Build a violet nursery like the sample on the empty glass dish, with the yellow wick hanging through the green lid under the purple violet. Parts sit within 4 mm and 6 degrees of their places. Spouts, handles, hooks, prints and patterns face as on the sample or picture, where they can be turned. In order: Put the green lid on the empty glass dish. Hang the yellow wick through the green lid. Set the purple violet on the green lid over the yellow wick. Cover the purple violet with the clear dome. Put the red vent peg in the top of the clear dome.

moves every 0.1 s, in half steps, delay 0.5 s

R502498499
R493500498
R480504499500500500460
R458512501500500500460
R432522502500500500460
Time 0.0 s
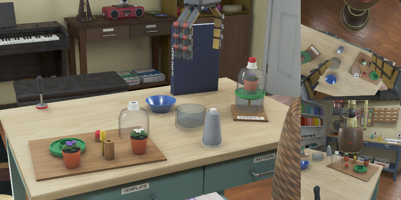C519 R528566520500600499434500425132e572422461

R413530503501500502460
R405532502501500502460
R403532503501500502460
R403530503501500502460
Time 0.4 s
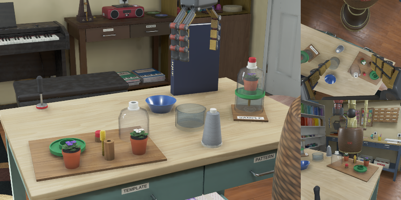C519 R525567520500600499434500425130e570423462

R403530503501500502460
R403532503501500502468
R403534503
R403534505
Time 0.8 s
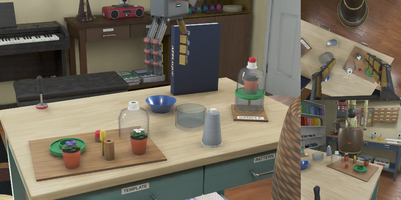C519 R506574521501600499434500425099e559429468

R405536504501498504500
R405540504
R410544505
R410548507
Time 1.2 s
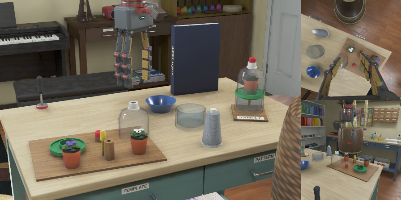C519 R482582522502600499434501425057e541441474

R416554504
R422562504
R435570504
R454576503
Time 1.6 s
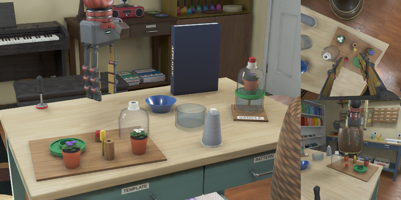C519 R464590523501600500435501424053e530451476

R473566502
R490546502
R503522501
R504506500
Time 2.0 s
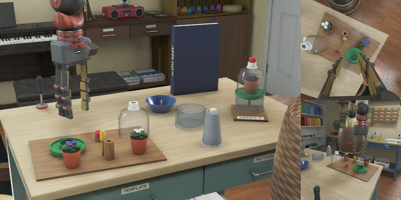C519 R446603524501600500435500424053e517467479

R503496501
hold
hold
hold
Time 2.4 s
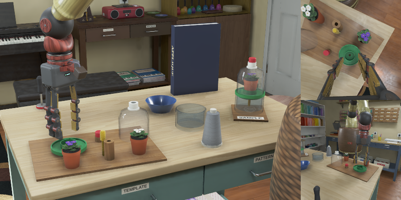C519 R441616524501600500435500424053e511481481

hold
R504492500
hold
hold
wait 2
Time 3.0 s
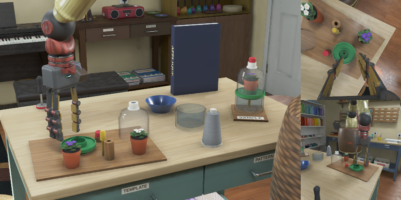C519 R441617524500600500435500424053e511481481

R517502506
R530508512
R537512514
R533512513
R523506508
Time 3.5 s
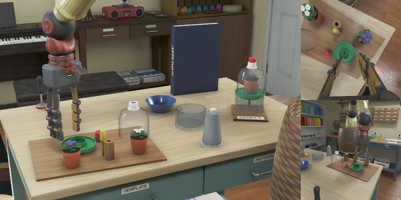C519 R441616524500600500435500424053e511481481

R510500503
hold
hold
R502506499
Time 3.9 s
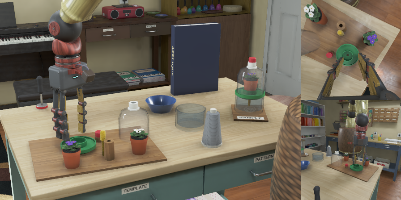C519 R445618526500600500435500424053e513480482

R503516501
R503520501
R503516501
R502506499
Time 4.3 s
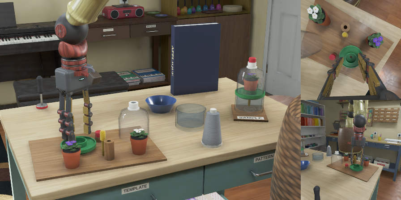C519 R448620527500600500435500424053e514480483

hold
hold
R502496499500502500488
hold
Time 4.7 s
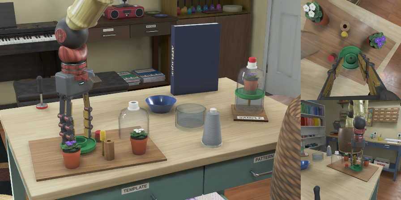C519 R448623527500600500435500424053e513483484

hold
hold
hold
hold
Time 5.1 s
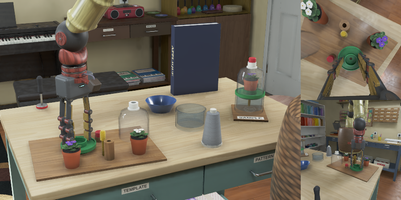C519 R448624527500600500435500424053e513484484

hold
R504496500500500500494
hold
hold
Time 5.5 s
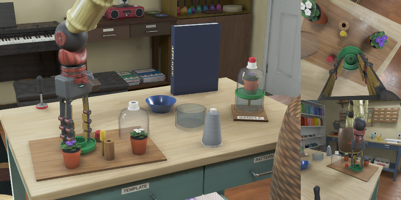C519 R448624527500600500434500425045e513484484

R502496499
hold
hold
R503480501
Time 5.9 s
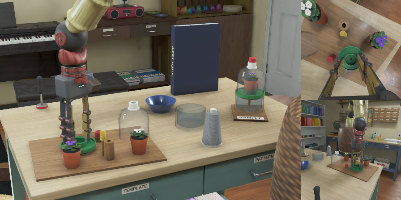C519 R448624527500600500434500425044e513484484

R504460500
R510430505
R521410509
R538402520
R558408529
R575426540
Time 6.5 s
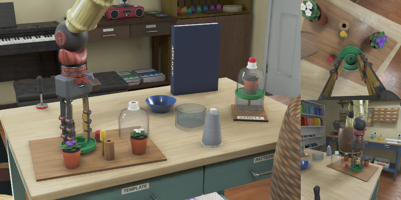C519 R448624527501600500434500425044e513483484

R588442545
R596462549
R598474550
R601488551
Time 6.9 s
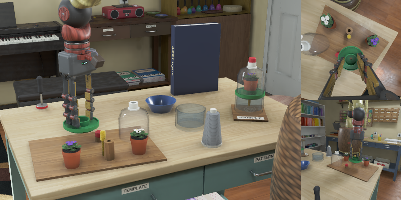C519 R452607529500600500434500425044e519470482

R602494553
R603502550
R601504551
R601504551
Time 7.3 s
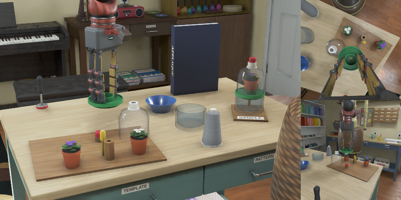C519 R469595538500600500434500425044e531458485

R599504552
R600510549
R598518548
R588530545
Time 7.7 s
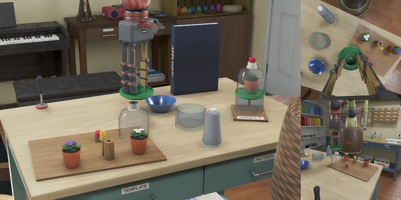C519 R490594550500600500434499425044e542454491

R575540538
R547542523
R521534509
R506518498
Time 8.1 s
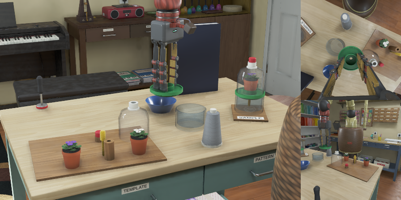C519 R511596561500600499434499425044e553453498

hold
hold
hold
hold
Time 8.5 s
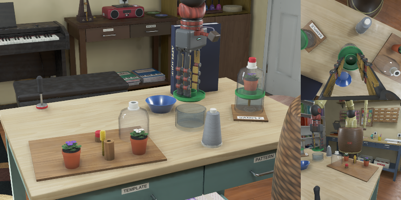C519 R527604569499600499434499425044e559458505

hold
R499496496
R496496495
hold
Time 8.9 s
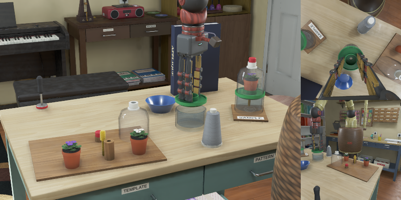C519 R528607569500600500434500425044e559460506

hold
hold
R503508497
R505518496
R504522494
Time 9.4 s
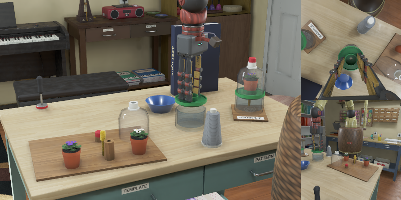C519 R527607569500600500434500425044e559460506

R503516497
R501512497
R499510498
R499506498
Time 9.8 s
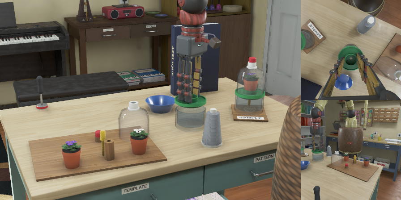C519 R528608569500600500434500425044e559460506

hold
hold
R500498496
R500498496500498500510
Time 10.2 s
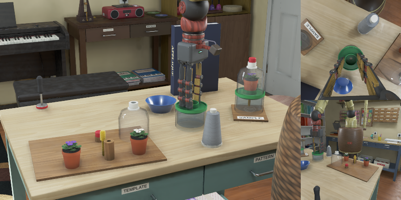C519 R528613569500600500434500425044e558463508

R500496496500498500508
hold
hold
R501496497
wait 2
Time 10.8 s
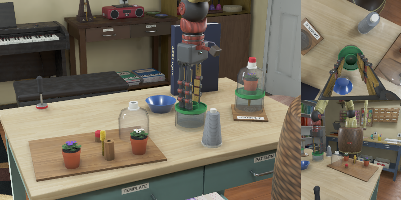C519 R528613569500600500434500425044e558464508

hold
R501482497
R499464496500500500473
R488442490
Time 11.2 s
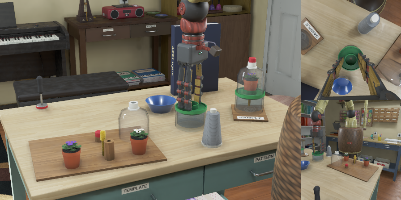C519 R528613569500600500435500424052e558464508

R474432476
R453438456
R434454440
R420472432
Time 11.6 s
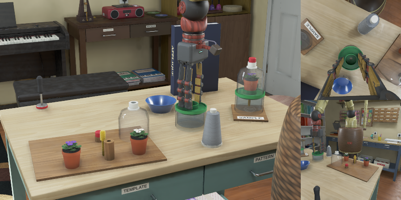C519 R528611569500600500435500424052e558463508

R417484429
R419494428
R419498428
R419500428
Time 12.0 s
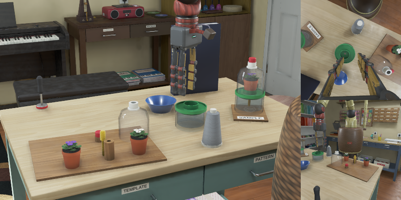C519 R521599562500600500435500424047e557454501

R419502428
R420504430
R420506430
R420508430
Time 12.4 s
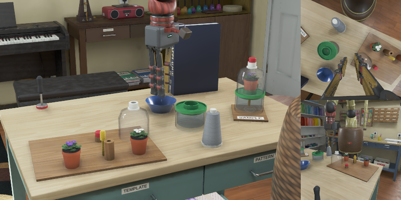C519 R503597548501600500435501424025e549451492

R422510431499500503500
R429520437
R439530446
R460534464
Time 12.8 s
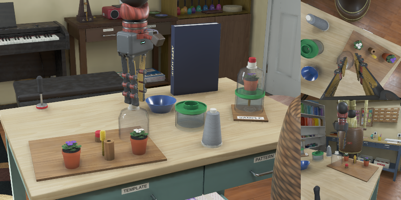C519 R485598533501600500435501424025e539452484

R483528483
R499516496
hold
hold
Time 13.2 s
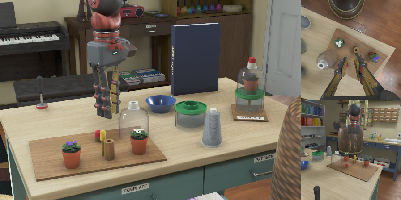C519 R469602519501600500435501424025e529456477

hold
hold
hold
R503496501
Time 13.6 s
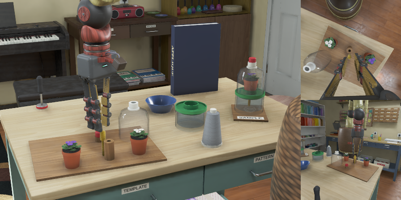C519 R465608515500600500435500424025e524461476

R505496502
hold
hold
hold
R507508502
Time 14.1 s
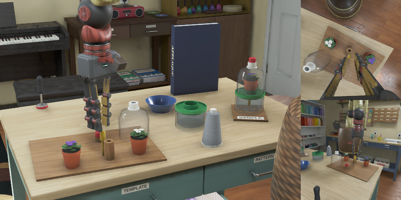C519 R465608515500600500435500424025e524461476

R510520505
R510524503
R505520502
hold
R504500499
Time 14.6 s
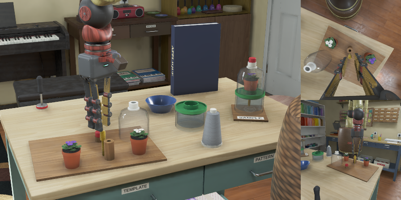C519 R465608515500600500435500424025e524460476

hold
R504498499500500500486
hold
hold
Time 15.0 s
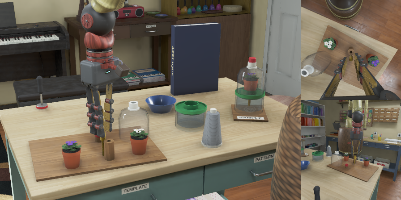C519 R466612516500600500435500424025e523464478

hold
hold
hold
hold
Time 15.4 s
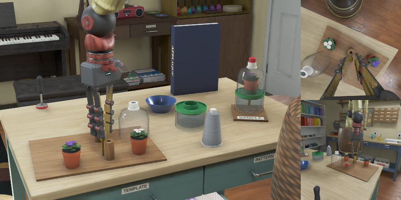C519 R466613516500600500435500424025e523464478

R503496501501500502496
hold
hold
hold
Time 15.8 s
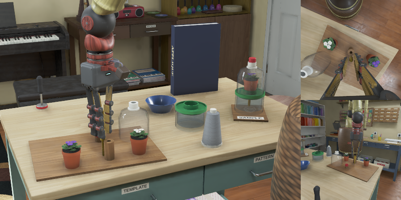C519 R466613516500600500435500424019e523464478

R502496499
hold
hold
hold
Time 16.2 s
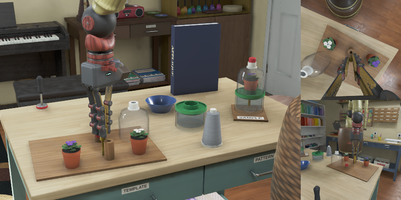C519 R466613516499600500435500424013e523464478

R503482501
R503464501
R505438502
R510418505
R516402513
R527402520
R543414535
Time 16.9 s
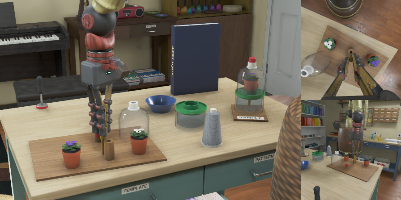C519 R466611516499600500435500424013e524463477

R557432549
R570458561
R578484564
R582504567
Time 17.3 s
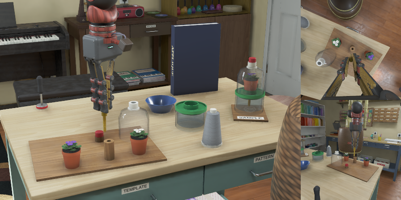C519 R468594518499600501435500424013e530453474

R582514567501500497500
R582516567
R581516565
R581516565
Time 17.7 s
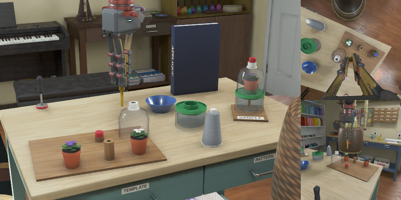C519 R481582528499600500435499424013e540444476

R581516565
R581516565
R578514564
R575514561
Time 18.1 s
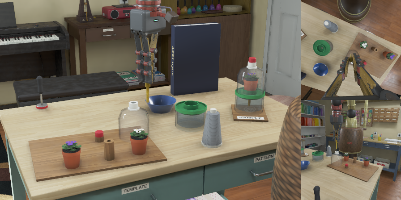C519 R498585543499600499435499424013e547445484

R568512555
R550508541
R531504525
R514500509
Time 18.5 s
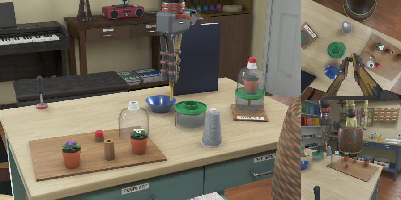C519 R515590557499600499435499424013e555447492

hold
hold
hold
hold
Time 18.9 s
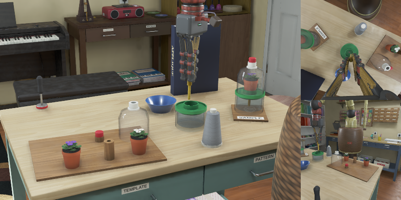C519 R527593568499600499435499424013e561451500

hold
R499496496
R498496494
hold
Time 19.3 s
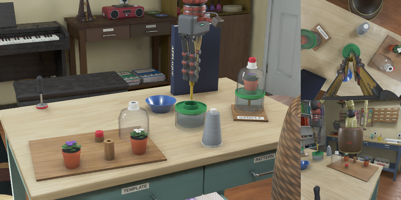C519 R528593569500600500435500424013e562451500

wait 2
R501508497
R500518496
R500522496
R499516496
R500514496
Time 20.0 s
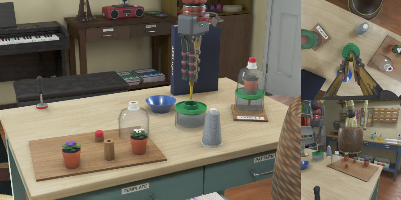C519 R528593569500600500435500424013e562451500

R501514497
R501520497
R499530498
R501540497
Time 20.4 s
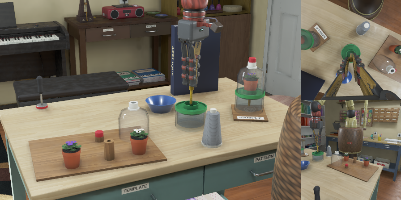C519 R528597569500600500435500424013e561453501

R501542497
R501532497
R500520496
hold
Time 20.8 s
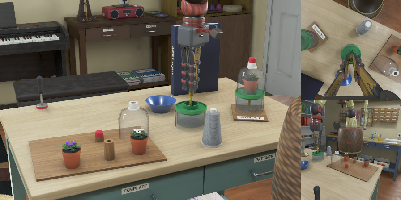C519 R528602569500600500435500424013e560456503

hold
hold
R499498498
hold
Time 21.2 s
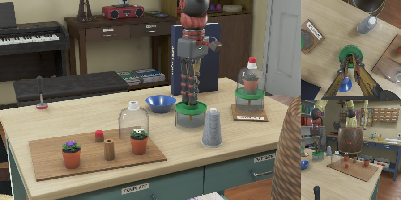C519 R528611569500600500435500424013e559462506

hold
R501496497500502500511
hold
R501496497500500500500
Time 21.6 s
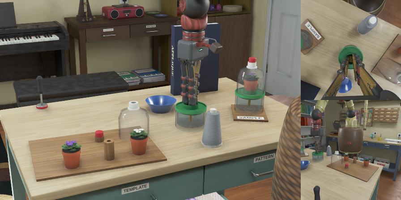C519 R528611568500600500435500424013e559462507

hold
hold
hold
hold
hold
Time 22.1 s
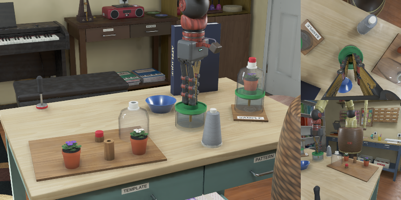C519 R528611569500600500434500425013e559462507

R499482498
R499466496500500500537
R492444490
R481430479
R458434463
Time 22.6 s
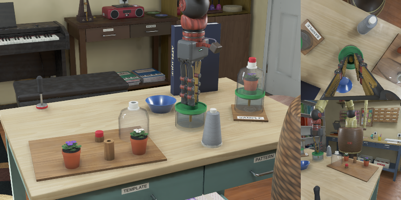C519 R528611569500600500434500425024e559462507

R436450445
R422470436
R418484433
R418496431
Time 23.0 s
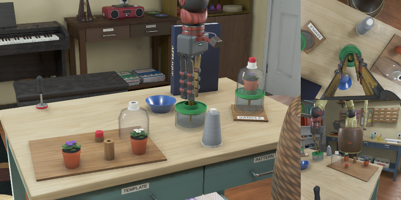C519 R527605568500600500434500425025e559458504

R420502430
R420508430
R420510430
R420512432
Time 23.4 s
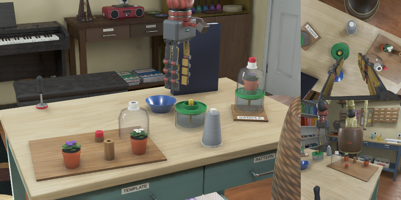C519 R515594558500600500434500425055e555451495

R420514432
R423518433
R423518433
R423520433
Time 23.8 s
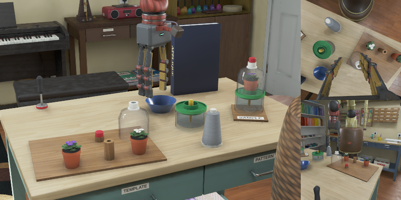C519 R498595543500600500434500425061e545451488

R423520433
R424522435
R424522437
R428522440
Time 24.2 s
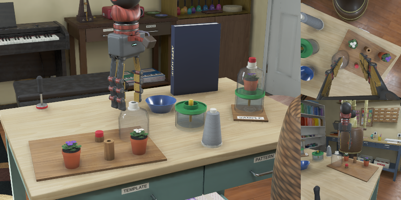C519 R480599529501600500434501425061e535454481

R434518446
R452512458
R472508472
R489502489
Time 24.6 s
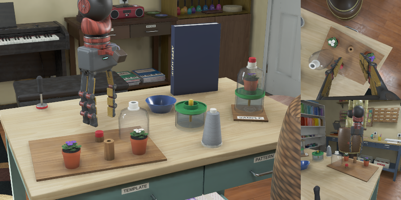C519 R463604515501600500434501425061e524459475

Re486504503
hold
R502496499
R502498499
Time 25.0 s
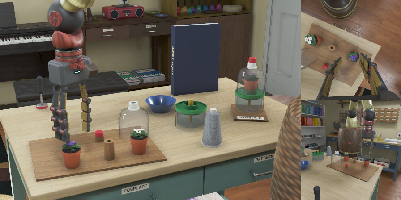C519 R449609503501600500434501425061e516466469

R504510499
R504526500
R504542500
R503546501501500502500
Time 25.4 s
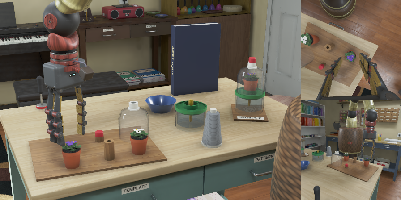C519 R447609502500600500434500425061e514466469

R504538499
R502524499
R502508499
hold
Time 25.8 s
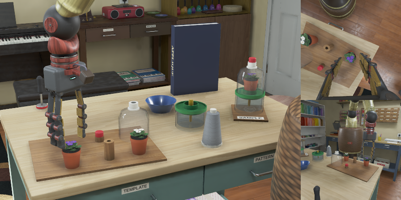C519 R447612502500600500434500425061e513468469

R503496501
R503496501500500500483
hold
hold
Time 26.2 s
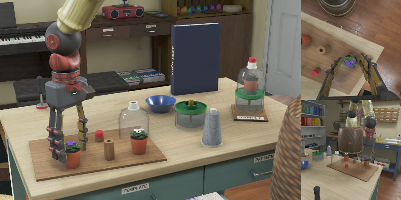C519 R447621502500600500434500425061e511474470

hold
hold
hold
hold
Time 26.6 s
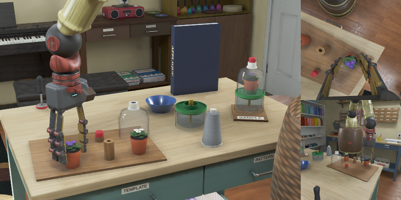C519 R447622502500600500434500425061e511474470

R502496499500500500497
hold
hold
hold
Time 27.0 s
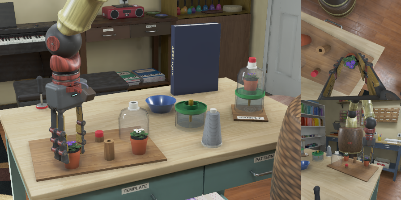C519 R447622502500600500434500425046e511474470

R503496501
R505496502
hold
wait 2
R503480501
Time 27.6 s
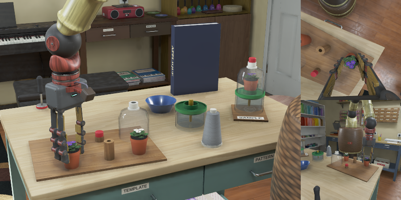C519 R447622502500600500434500425045e511474470

R505462502
R509434507
R520414514
R537406529
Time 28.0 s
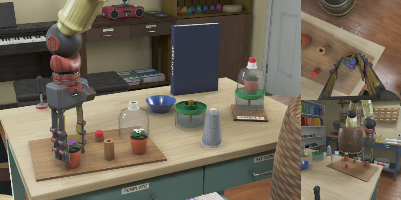C519 R448622502500600500434500425045e511474470

R554414541
R566430554
R575446561
R581462565
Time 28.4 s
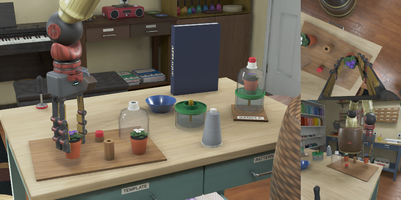C519 R449613503500600500434500425045e513469470

R583470567
R584480568
R587488570
R587494571
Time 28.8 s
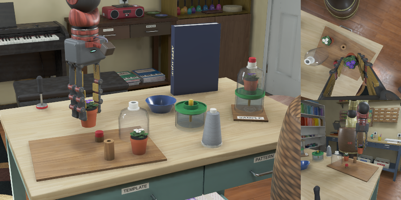C519 R460596512499600500434500425045e524456471

R589498569
R587502570
R587504570
R587508570
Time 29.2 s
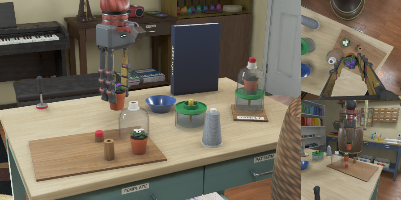C519 R477591527499600500434499425045e535449477

R586510568
R586512568
R583512567
R580514564
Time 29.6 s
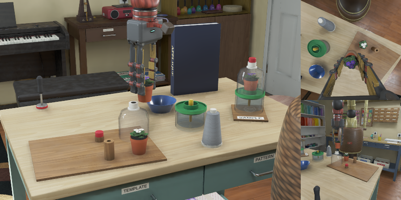C519 R496592542499600499434499425045e544448485

R573514557
R555510543
R535504525
R515498511
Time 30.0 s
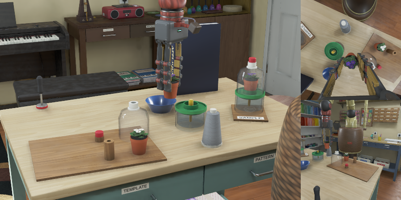C519 R514595557499600499434499425045e553450494

R503496501
hold
hold
hold
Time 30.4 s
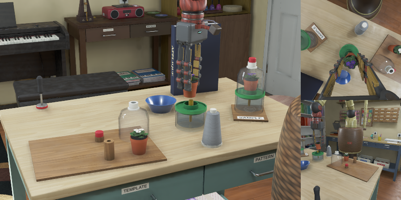C519 R527598568499600499434499425045e560454502

hold
R499496496
R498496494
hold
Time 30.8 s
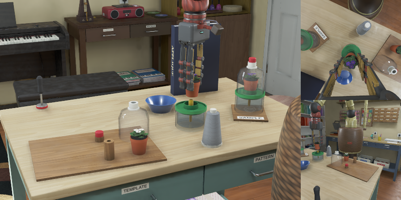C519 R528598569500600500434500425045e561454502

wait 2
R499506498
R499514498
R499522498
R499524498
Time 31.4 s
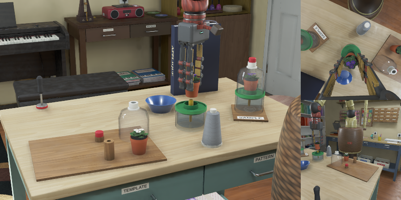C519 R528598569500600500434500425045e561454502

R500524496
R500520496
R501516497
R501512497
hold
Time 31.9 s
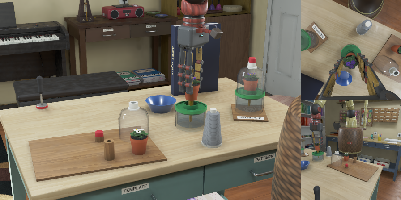C519 R528602569500600500434500425045e560456504

hold
hold
hold
R500498496500500500514
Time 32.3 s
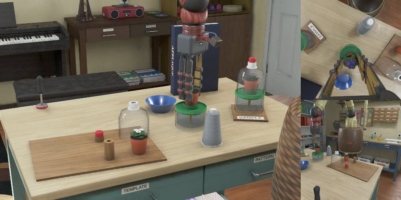C519 R528607569500600500434500425045e559460506

hold
hold
hold
hold
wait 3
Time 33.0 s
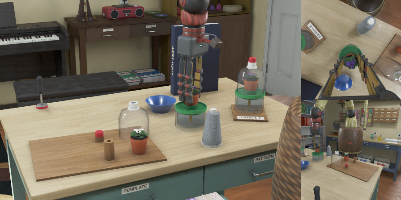C519 R528608569500600500434500425045e559460506

hold
hold
R499482498
R499466498
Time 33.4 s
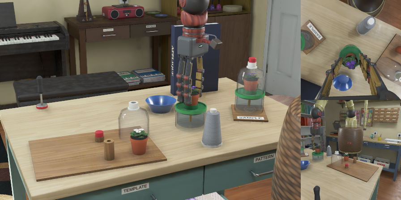C519 R528608569500600500434500425059e559460506

R499444498
R500436496500500500479
R488442492
R472458483
R444476470
R421486457
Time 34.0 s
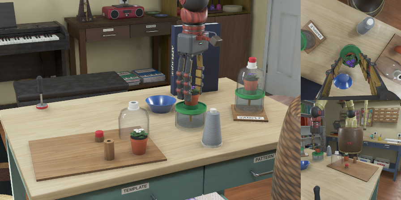C519 R528605569500600500434500425059e560458505

R409494452
R408498450
R407502448
R408506450
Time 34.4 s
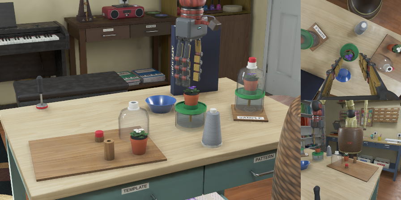C519 R525594567499600500434500425054e560452500

R414512454
R424518458
R451522472
R477522485
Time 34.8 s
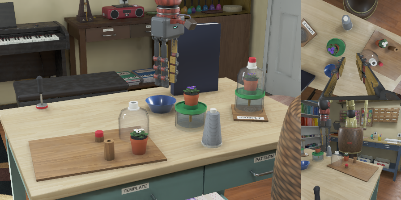C519 R507593558500600500434500425038e551452495

R496512495
R502502499
hold
hold
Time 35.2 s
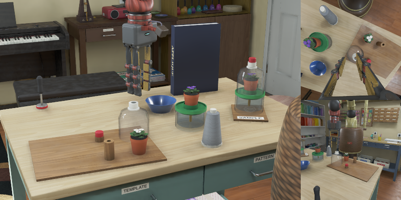C519 R488596548501600500434500425038e540456491

hold
hold
hold
R503496501
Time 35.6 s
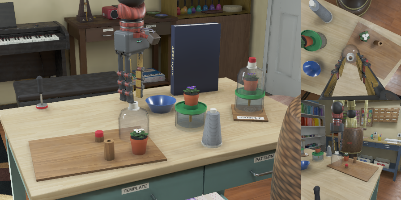C519 R485599546500600500434500425038e538458490

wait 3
R504510499
R504522499
R504526499
R502520499
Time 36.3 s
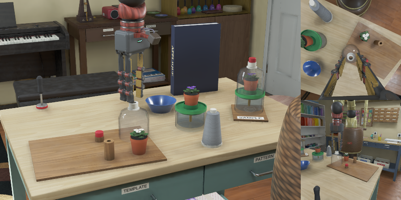C519 R485599547500600500434500425038e538458491

hold
hold
R502496499
R502498499500500500485
R502498499
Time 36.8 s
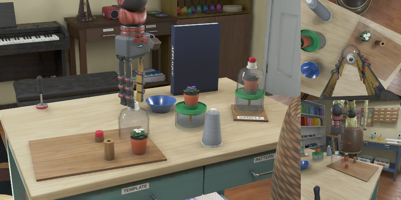C519 R485604547500600500434500425038e537461492

hold
hold
hold
hold
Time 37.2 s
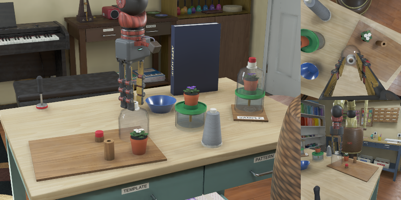C519 R485605546500600500434500425038e537461492

hold
R502496499500500500497
hold
hold
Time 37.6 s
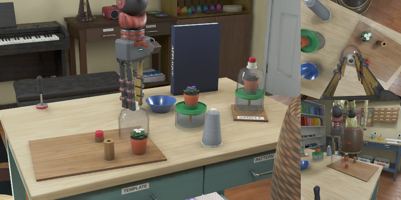C519 R485605547500600500434500425026e537462492

hold
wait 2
R502482499
R502464499
R507438502
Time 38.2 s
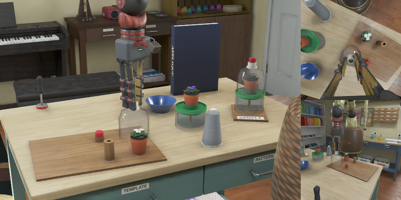C519 R485605547500600500434500425025e536462492

R514418503
R521402511
R534402515
R550412524
R563424531
R578440541
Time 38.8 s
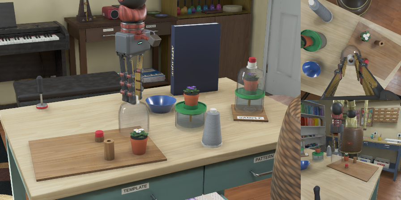C519 R486599547500600500434500425025e538458490

R586458544
R591474547
R593488546
R589498543
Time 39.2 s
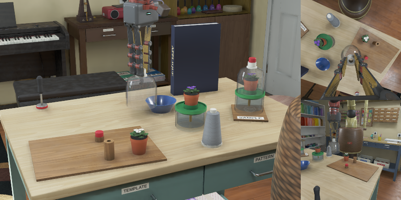C519 R492580550500600500434500425025e547446486

R579502538
R560504528
R537502518
R517500504
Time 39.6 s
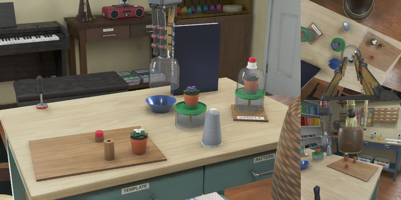C519 R509570559499600500434499425025e557441488

R504496499
hold
hold
hold
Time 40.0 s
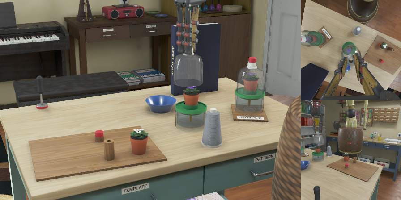C519 R526571568499600499434499425025e565441492

hold
R500496496
R498496494
hold
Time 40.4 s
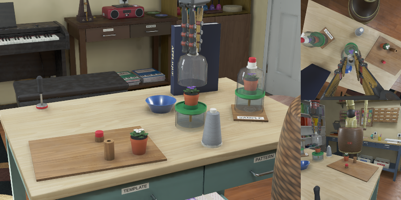C519 R528572569500600500434499425025e566441492

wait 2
R499508498499500496500
R498524501495500493500
R493546503492500490500
R490558506489500489500
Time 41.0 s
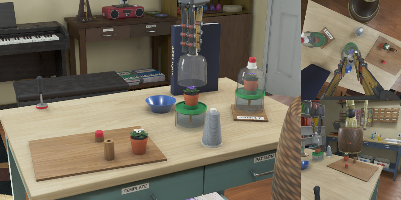C519 R528572569500600500434500425025e566441492

R493552503489500489500
R496534501495500491500
R499518498499500496500
R499514496
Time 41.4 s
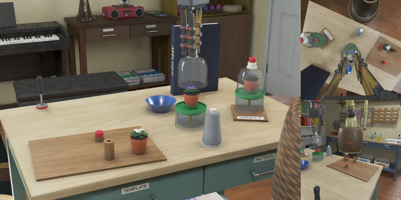C519 R528574569502600498434500425025e564443494

R499514496
R499514498
R498506501
R496500501
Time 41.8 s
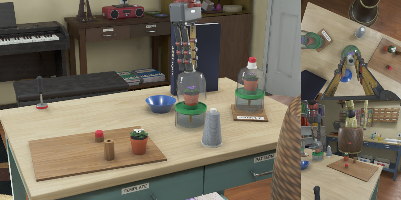C519 R526585571510599491434500425025e558453502

R494496500
R497496499503500501500
R502498495504500505500
R507498491507500508500
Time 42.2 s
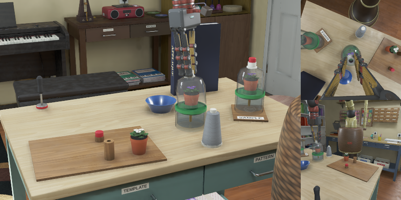C519 R526589571510599491434500425025e557456504

R511500489508500510500
R511500489508500510500
R511500489508500510500
R509500490507500508500
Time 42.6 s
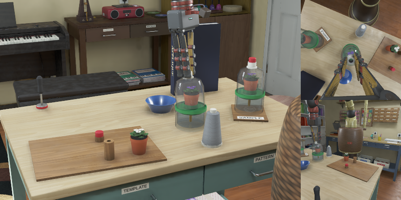C519 R525590571510599491434500425025e557456504

R506498493
hold
R500496496
hold
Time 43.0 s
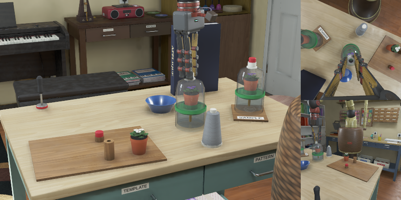C519 R526591570503600497434500425025e560453501

hold
hold
R501496497500500500511
hold
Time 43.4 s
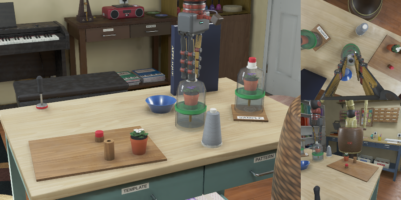C519 R528591569500600500434500425025e562451500

hold
hold
hold
hold
hold
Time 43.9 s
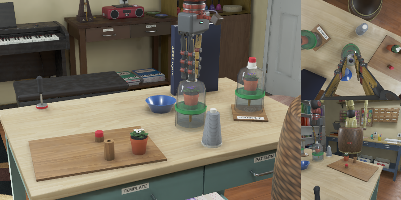C519 R528591569500600500434500425025e562451500

hold
R499482498
R499468496500500500497
R491454493
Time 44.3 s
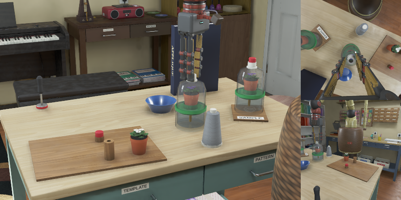C519 R528591569500600500434500425036e562451500

R480454486
R455470477
R430496467
R415522462
R410534462
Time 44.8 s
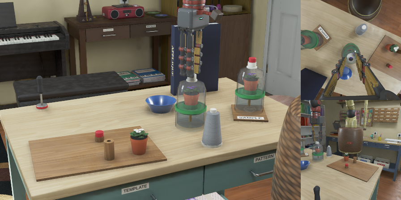C519 R528587569500600499434500425036e563449498

R413542458
R415544458
R416546459
R417550461
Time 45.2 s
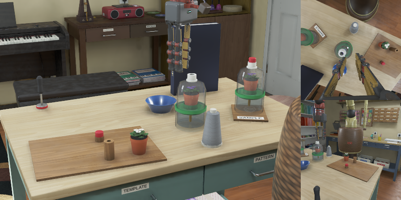C519 R516584563500600500434500425033e559447495

R417552461
R418552461
R419552462
R422554464
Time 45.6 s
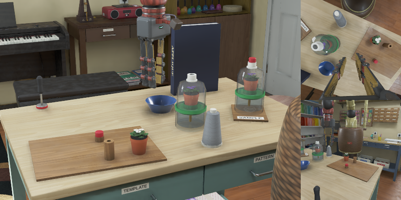C519 R497593555501600499434500425033e547453494

R425552467
R432546468
R450532476
R469520486
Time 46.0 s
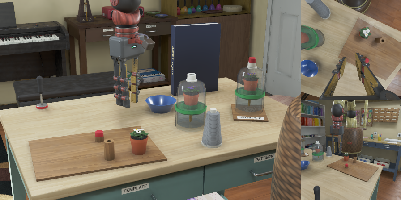C519 R480605547501600499434500425033e535463493

R487506494501500504500
hold
Re491508510
hold
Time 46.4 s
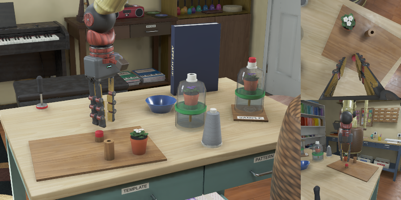C519 R464616540501600499434500425033e524475491

hold
R503510501
R503518503
R505522502
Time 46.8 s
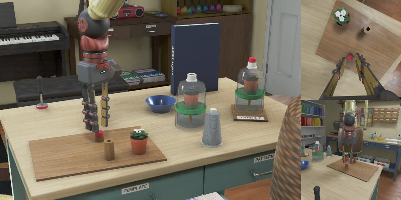C519 R461618539500600500434500425033e521478490

R503516503
R504510500
hold
hold
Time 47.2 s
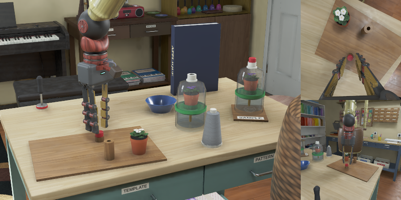C519 R461620539500600500434500425033e521478490

R502496499500500500484
hold
hold
hold
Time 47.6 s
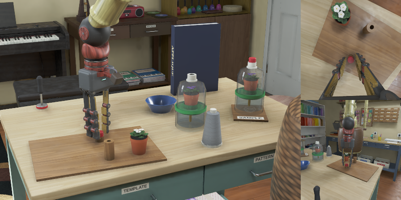C519 R461624540500600500434500425033e520482491

hold
hold
hold
hold
R503496501500500500494
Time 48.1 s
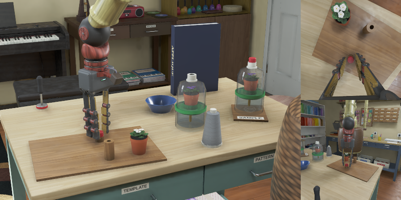C519 R461624539500600500434500425033e520482491

hold
hold
hold
hold
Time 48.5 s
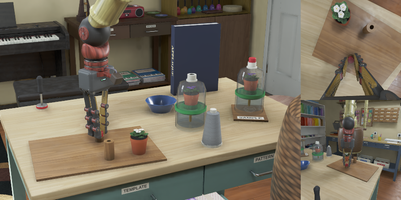C519 R461624539500600500434500425022e520482491

hold
hold
hold
hold
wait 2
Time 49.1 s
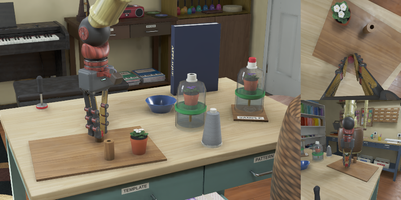C519 R461624540500600500434500425021e520482491

hold
R504496500
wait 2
R503496501
hold
R503494501
R502482499
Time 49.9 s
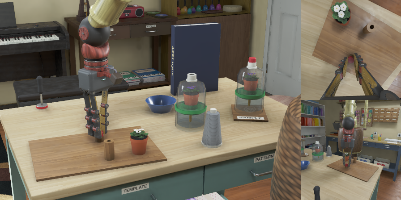C519 R461624540500600500434500425021e520482491

R504466500
R515440505
R532424511
R551418521
R568426527
R579434534
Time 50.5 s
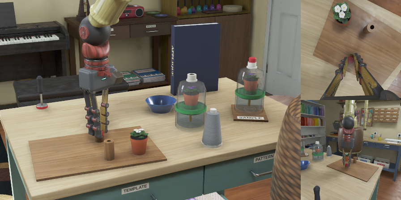C519 R461623540500600500434500425021e520481491

R585440536
R586444535
R587446537
R590450538
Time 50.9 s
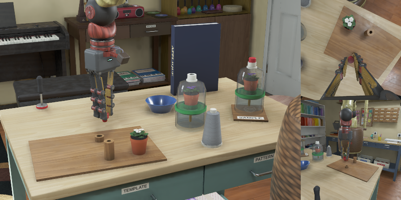C519 R467609542499600500434500425021e526469490

R590452538
R591454536
R591454536
R591454536
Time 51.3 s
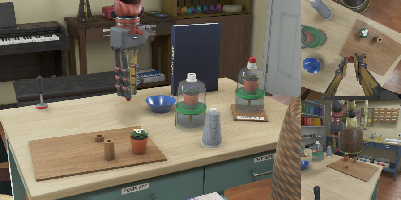C519 R484596550499600500434499425021e538458491

R587454537
R584462534
R574476530
R550494519
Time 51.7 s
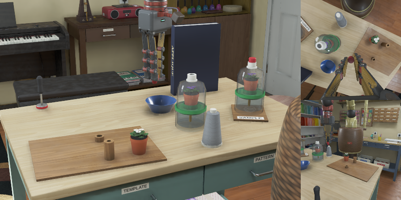C519 R503586558499600500434499425021e550449493

R525508510
R509508501
hold
hold
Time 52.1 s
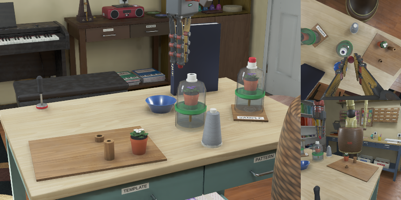C519 R521578566499600500434499425021e562444493

hold
hold
hold
R499498496
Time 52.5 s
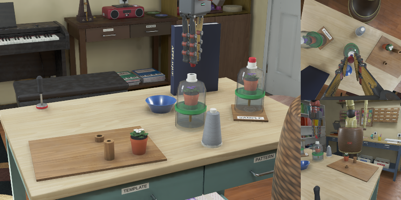C519 R529579569500600500434499425021e565444495

hold
hold
R499496496
hold
hold
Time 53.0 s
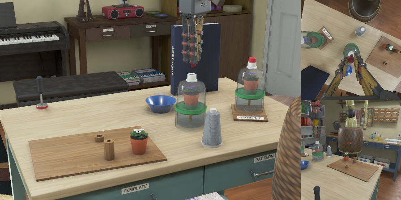C519 R529579569500600500434500425021e565444495

R500508496
R500520496
R500522496
R499518496
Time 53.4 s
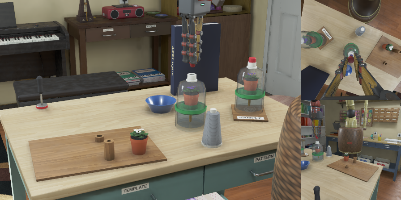C519 R528579569500600500434500425021e565444495

R499516496
R500514496
R501512497
R501514497
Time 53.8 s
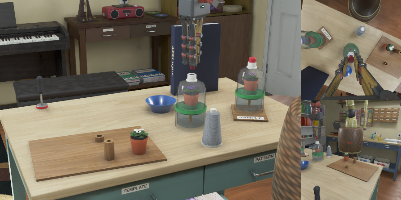C519 R528581568500600500434500425021e564445496

R502516495
R502516495
hold
hold
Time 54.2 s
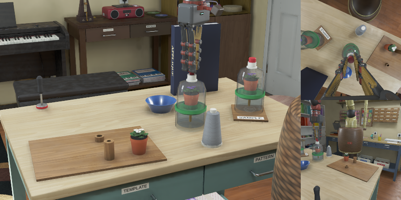C519 R528585568500600500434500425021e563447497

R502506495
R502500495500500500511
R502498495
hold
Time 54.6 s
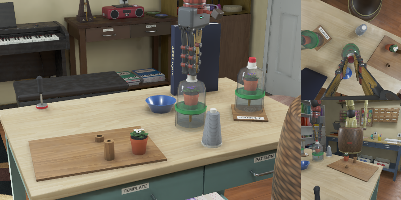C519 R528587568500600500434500425021e563448498

hold
hold
hold
hold
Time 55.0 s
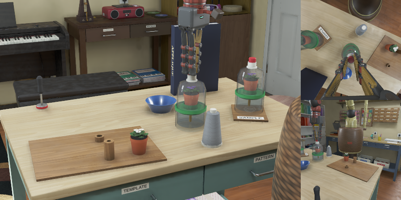C519 R528587568500600500434500425021e563448498

hold
R499484496500500500538
R500470496
R502448495
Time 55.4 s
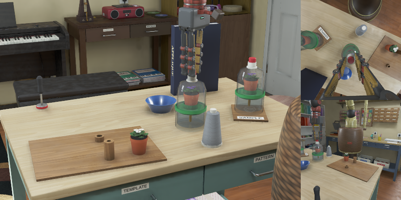C519 R528588568500600500434500425032e563448498

R509432490
R524424478
R540430463
R549444455
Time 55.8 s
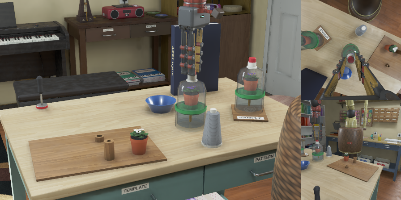C519 R528586568500600500434500425032e563448498

R549460455
R538476466
R524484478
R511492489
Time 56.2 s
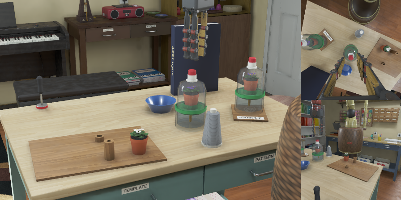C519 R531573565499600500434500425046e567440491

hold
hold
hold
hold
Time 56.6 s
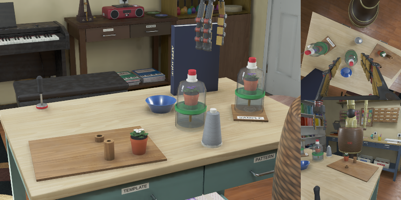C519 R541565557499600500434500425070e573432482

hold
R500496496
hold
hold
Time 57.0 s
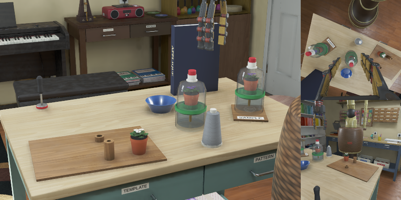C519 R541565557500600500434499425070e574431481

R501496497
hold
hold
hold
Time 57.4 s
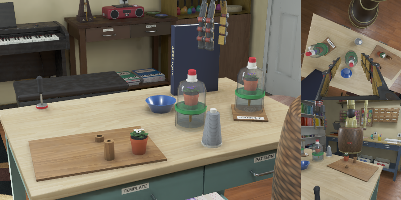C519 R541565557500600500434499425070e574431481

hold
hold
hold
hold
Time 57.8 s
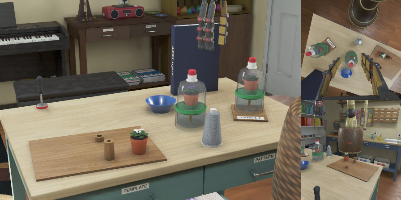C519 R541565557500600500434500425070e574431481

done
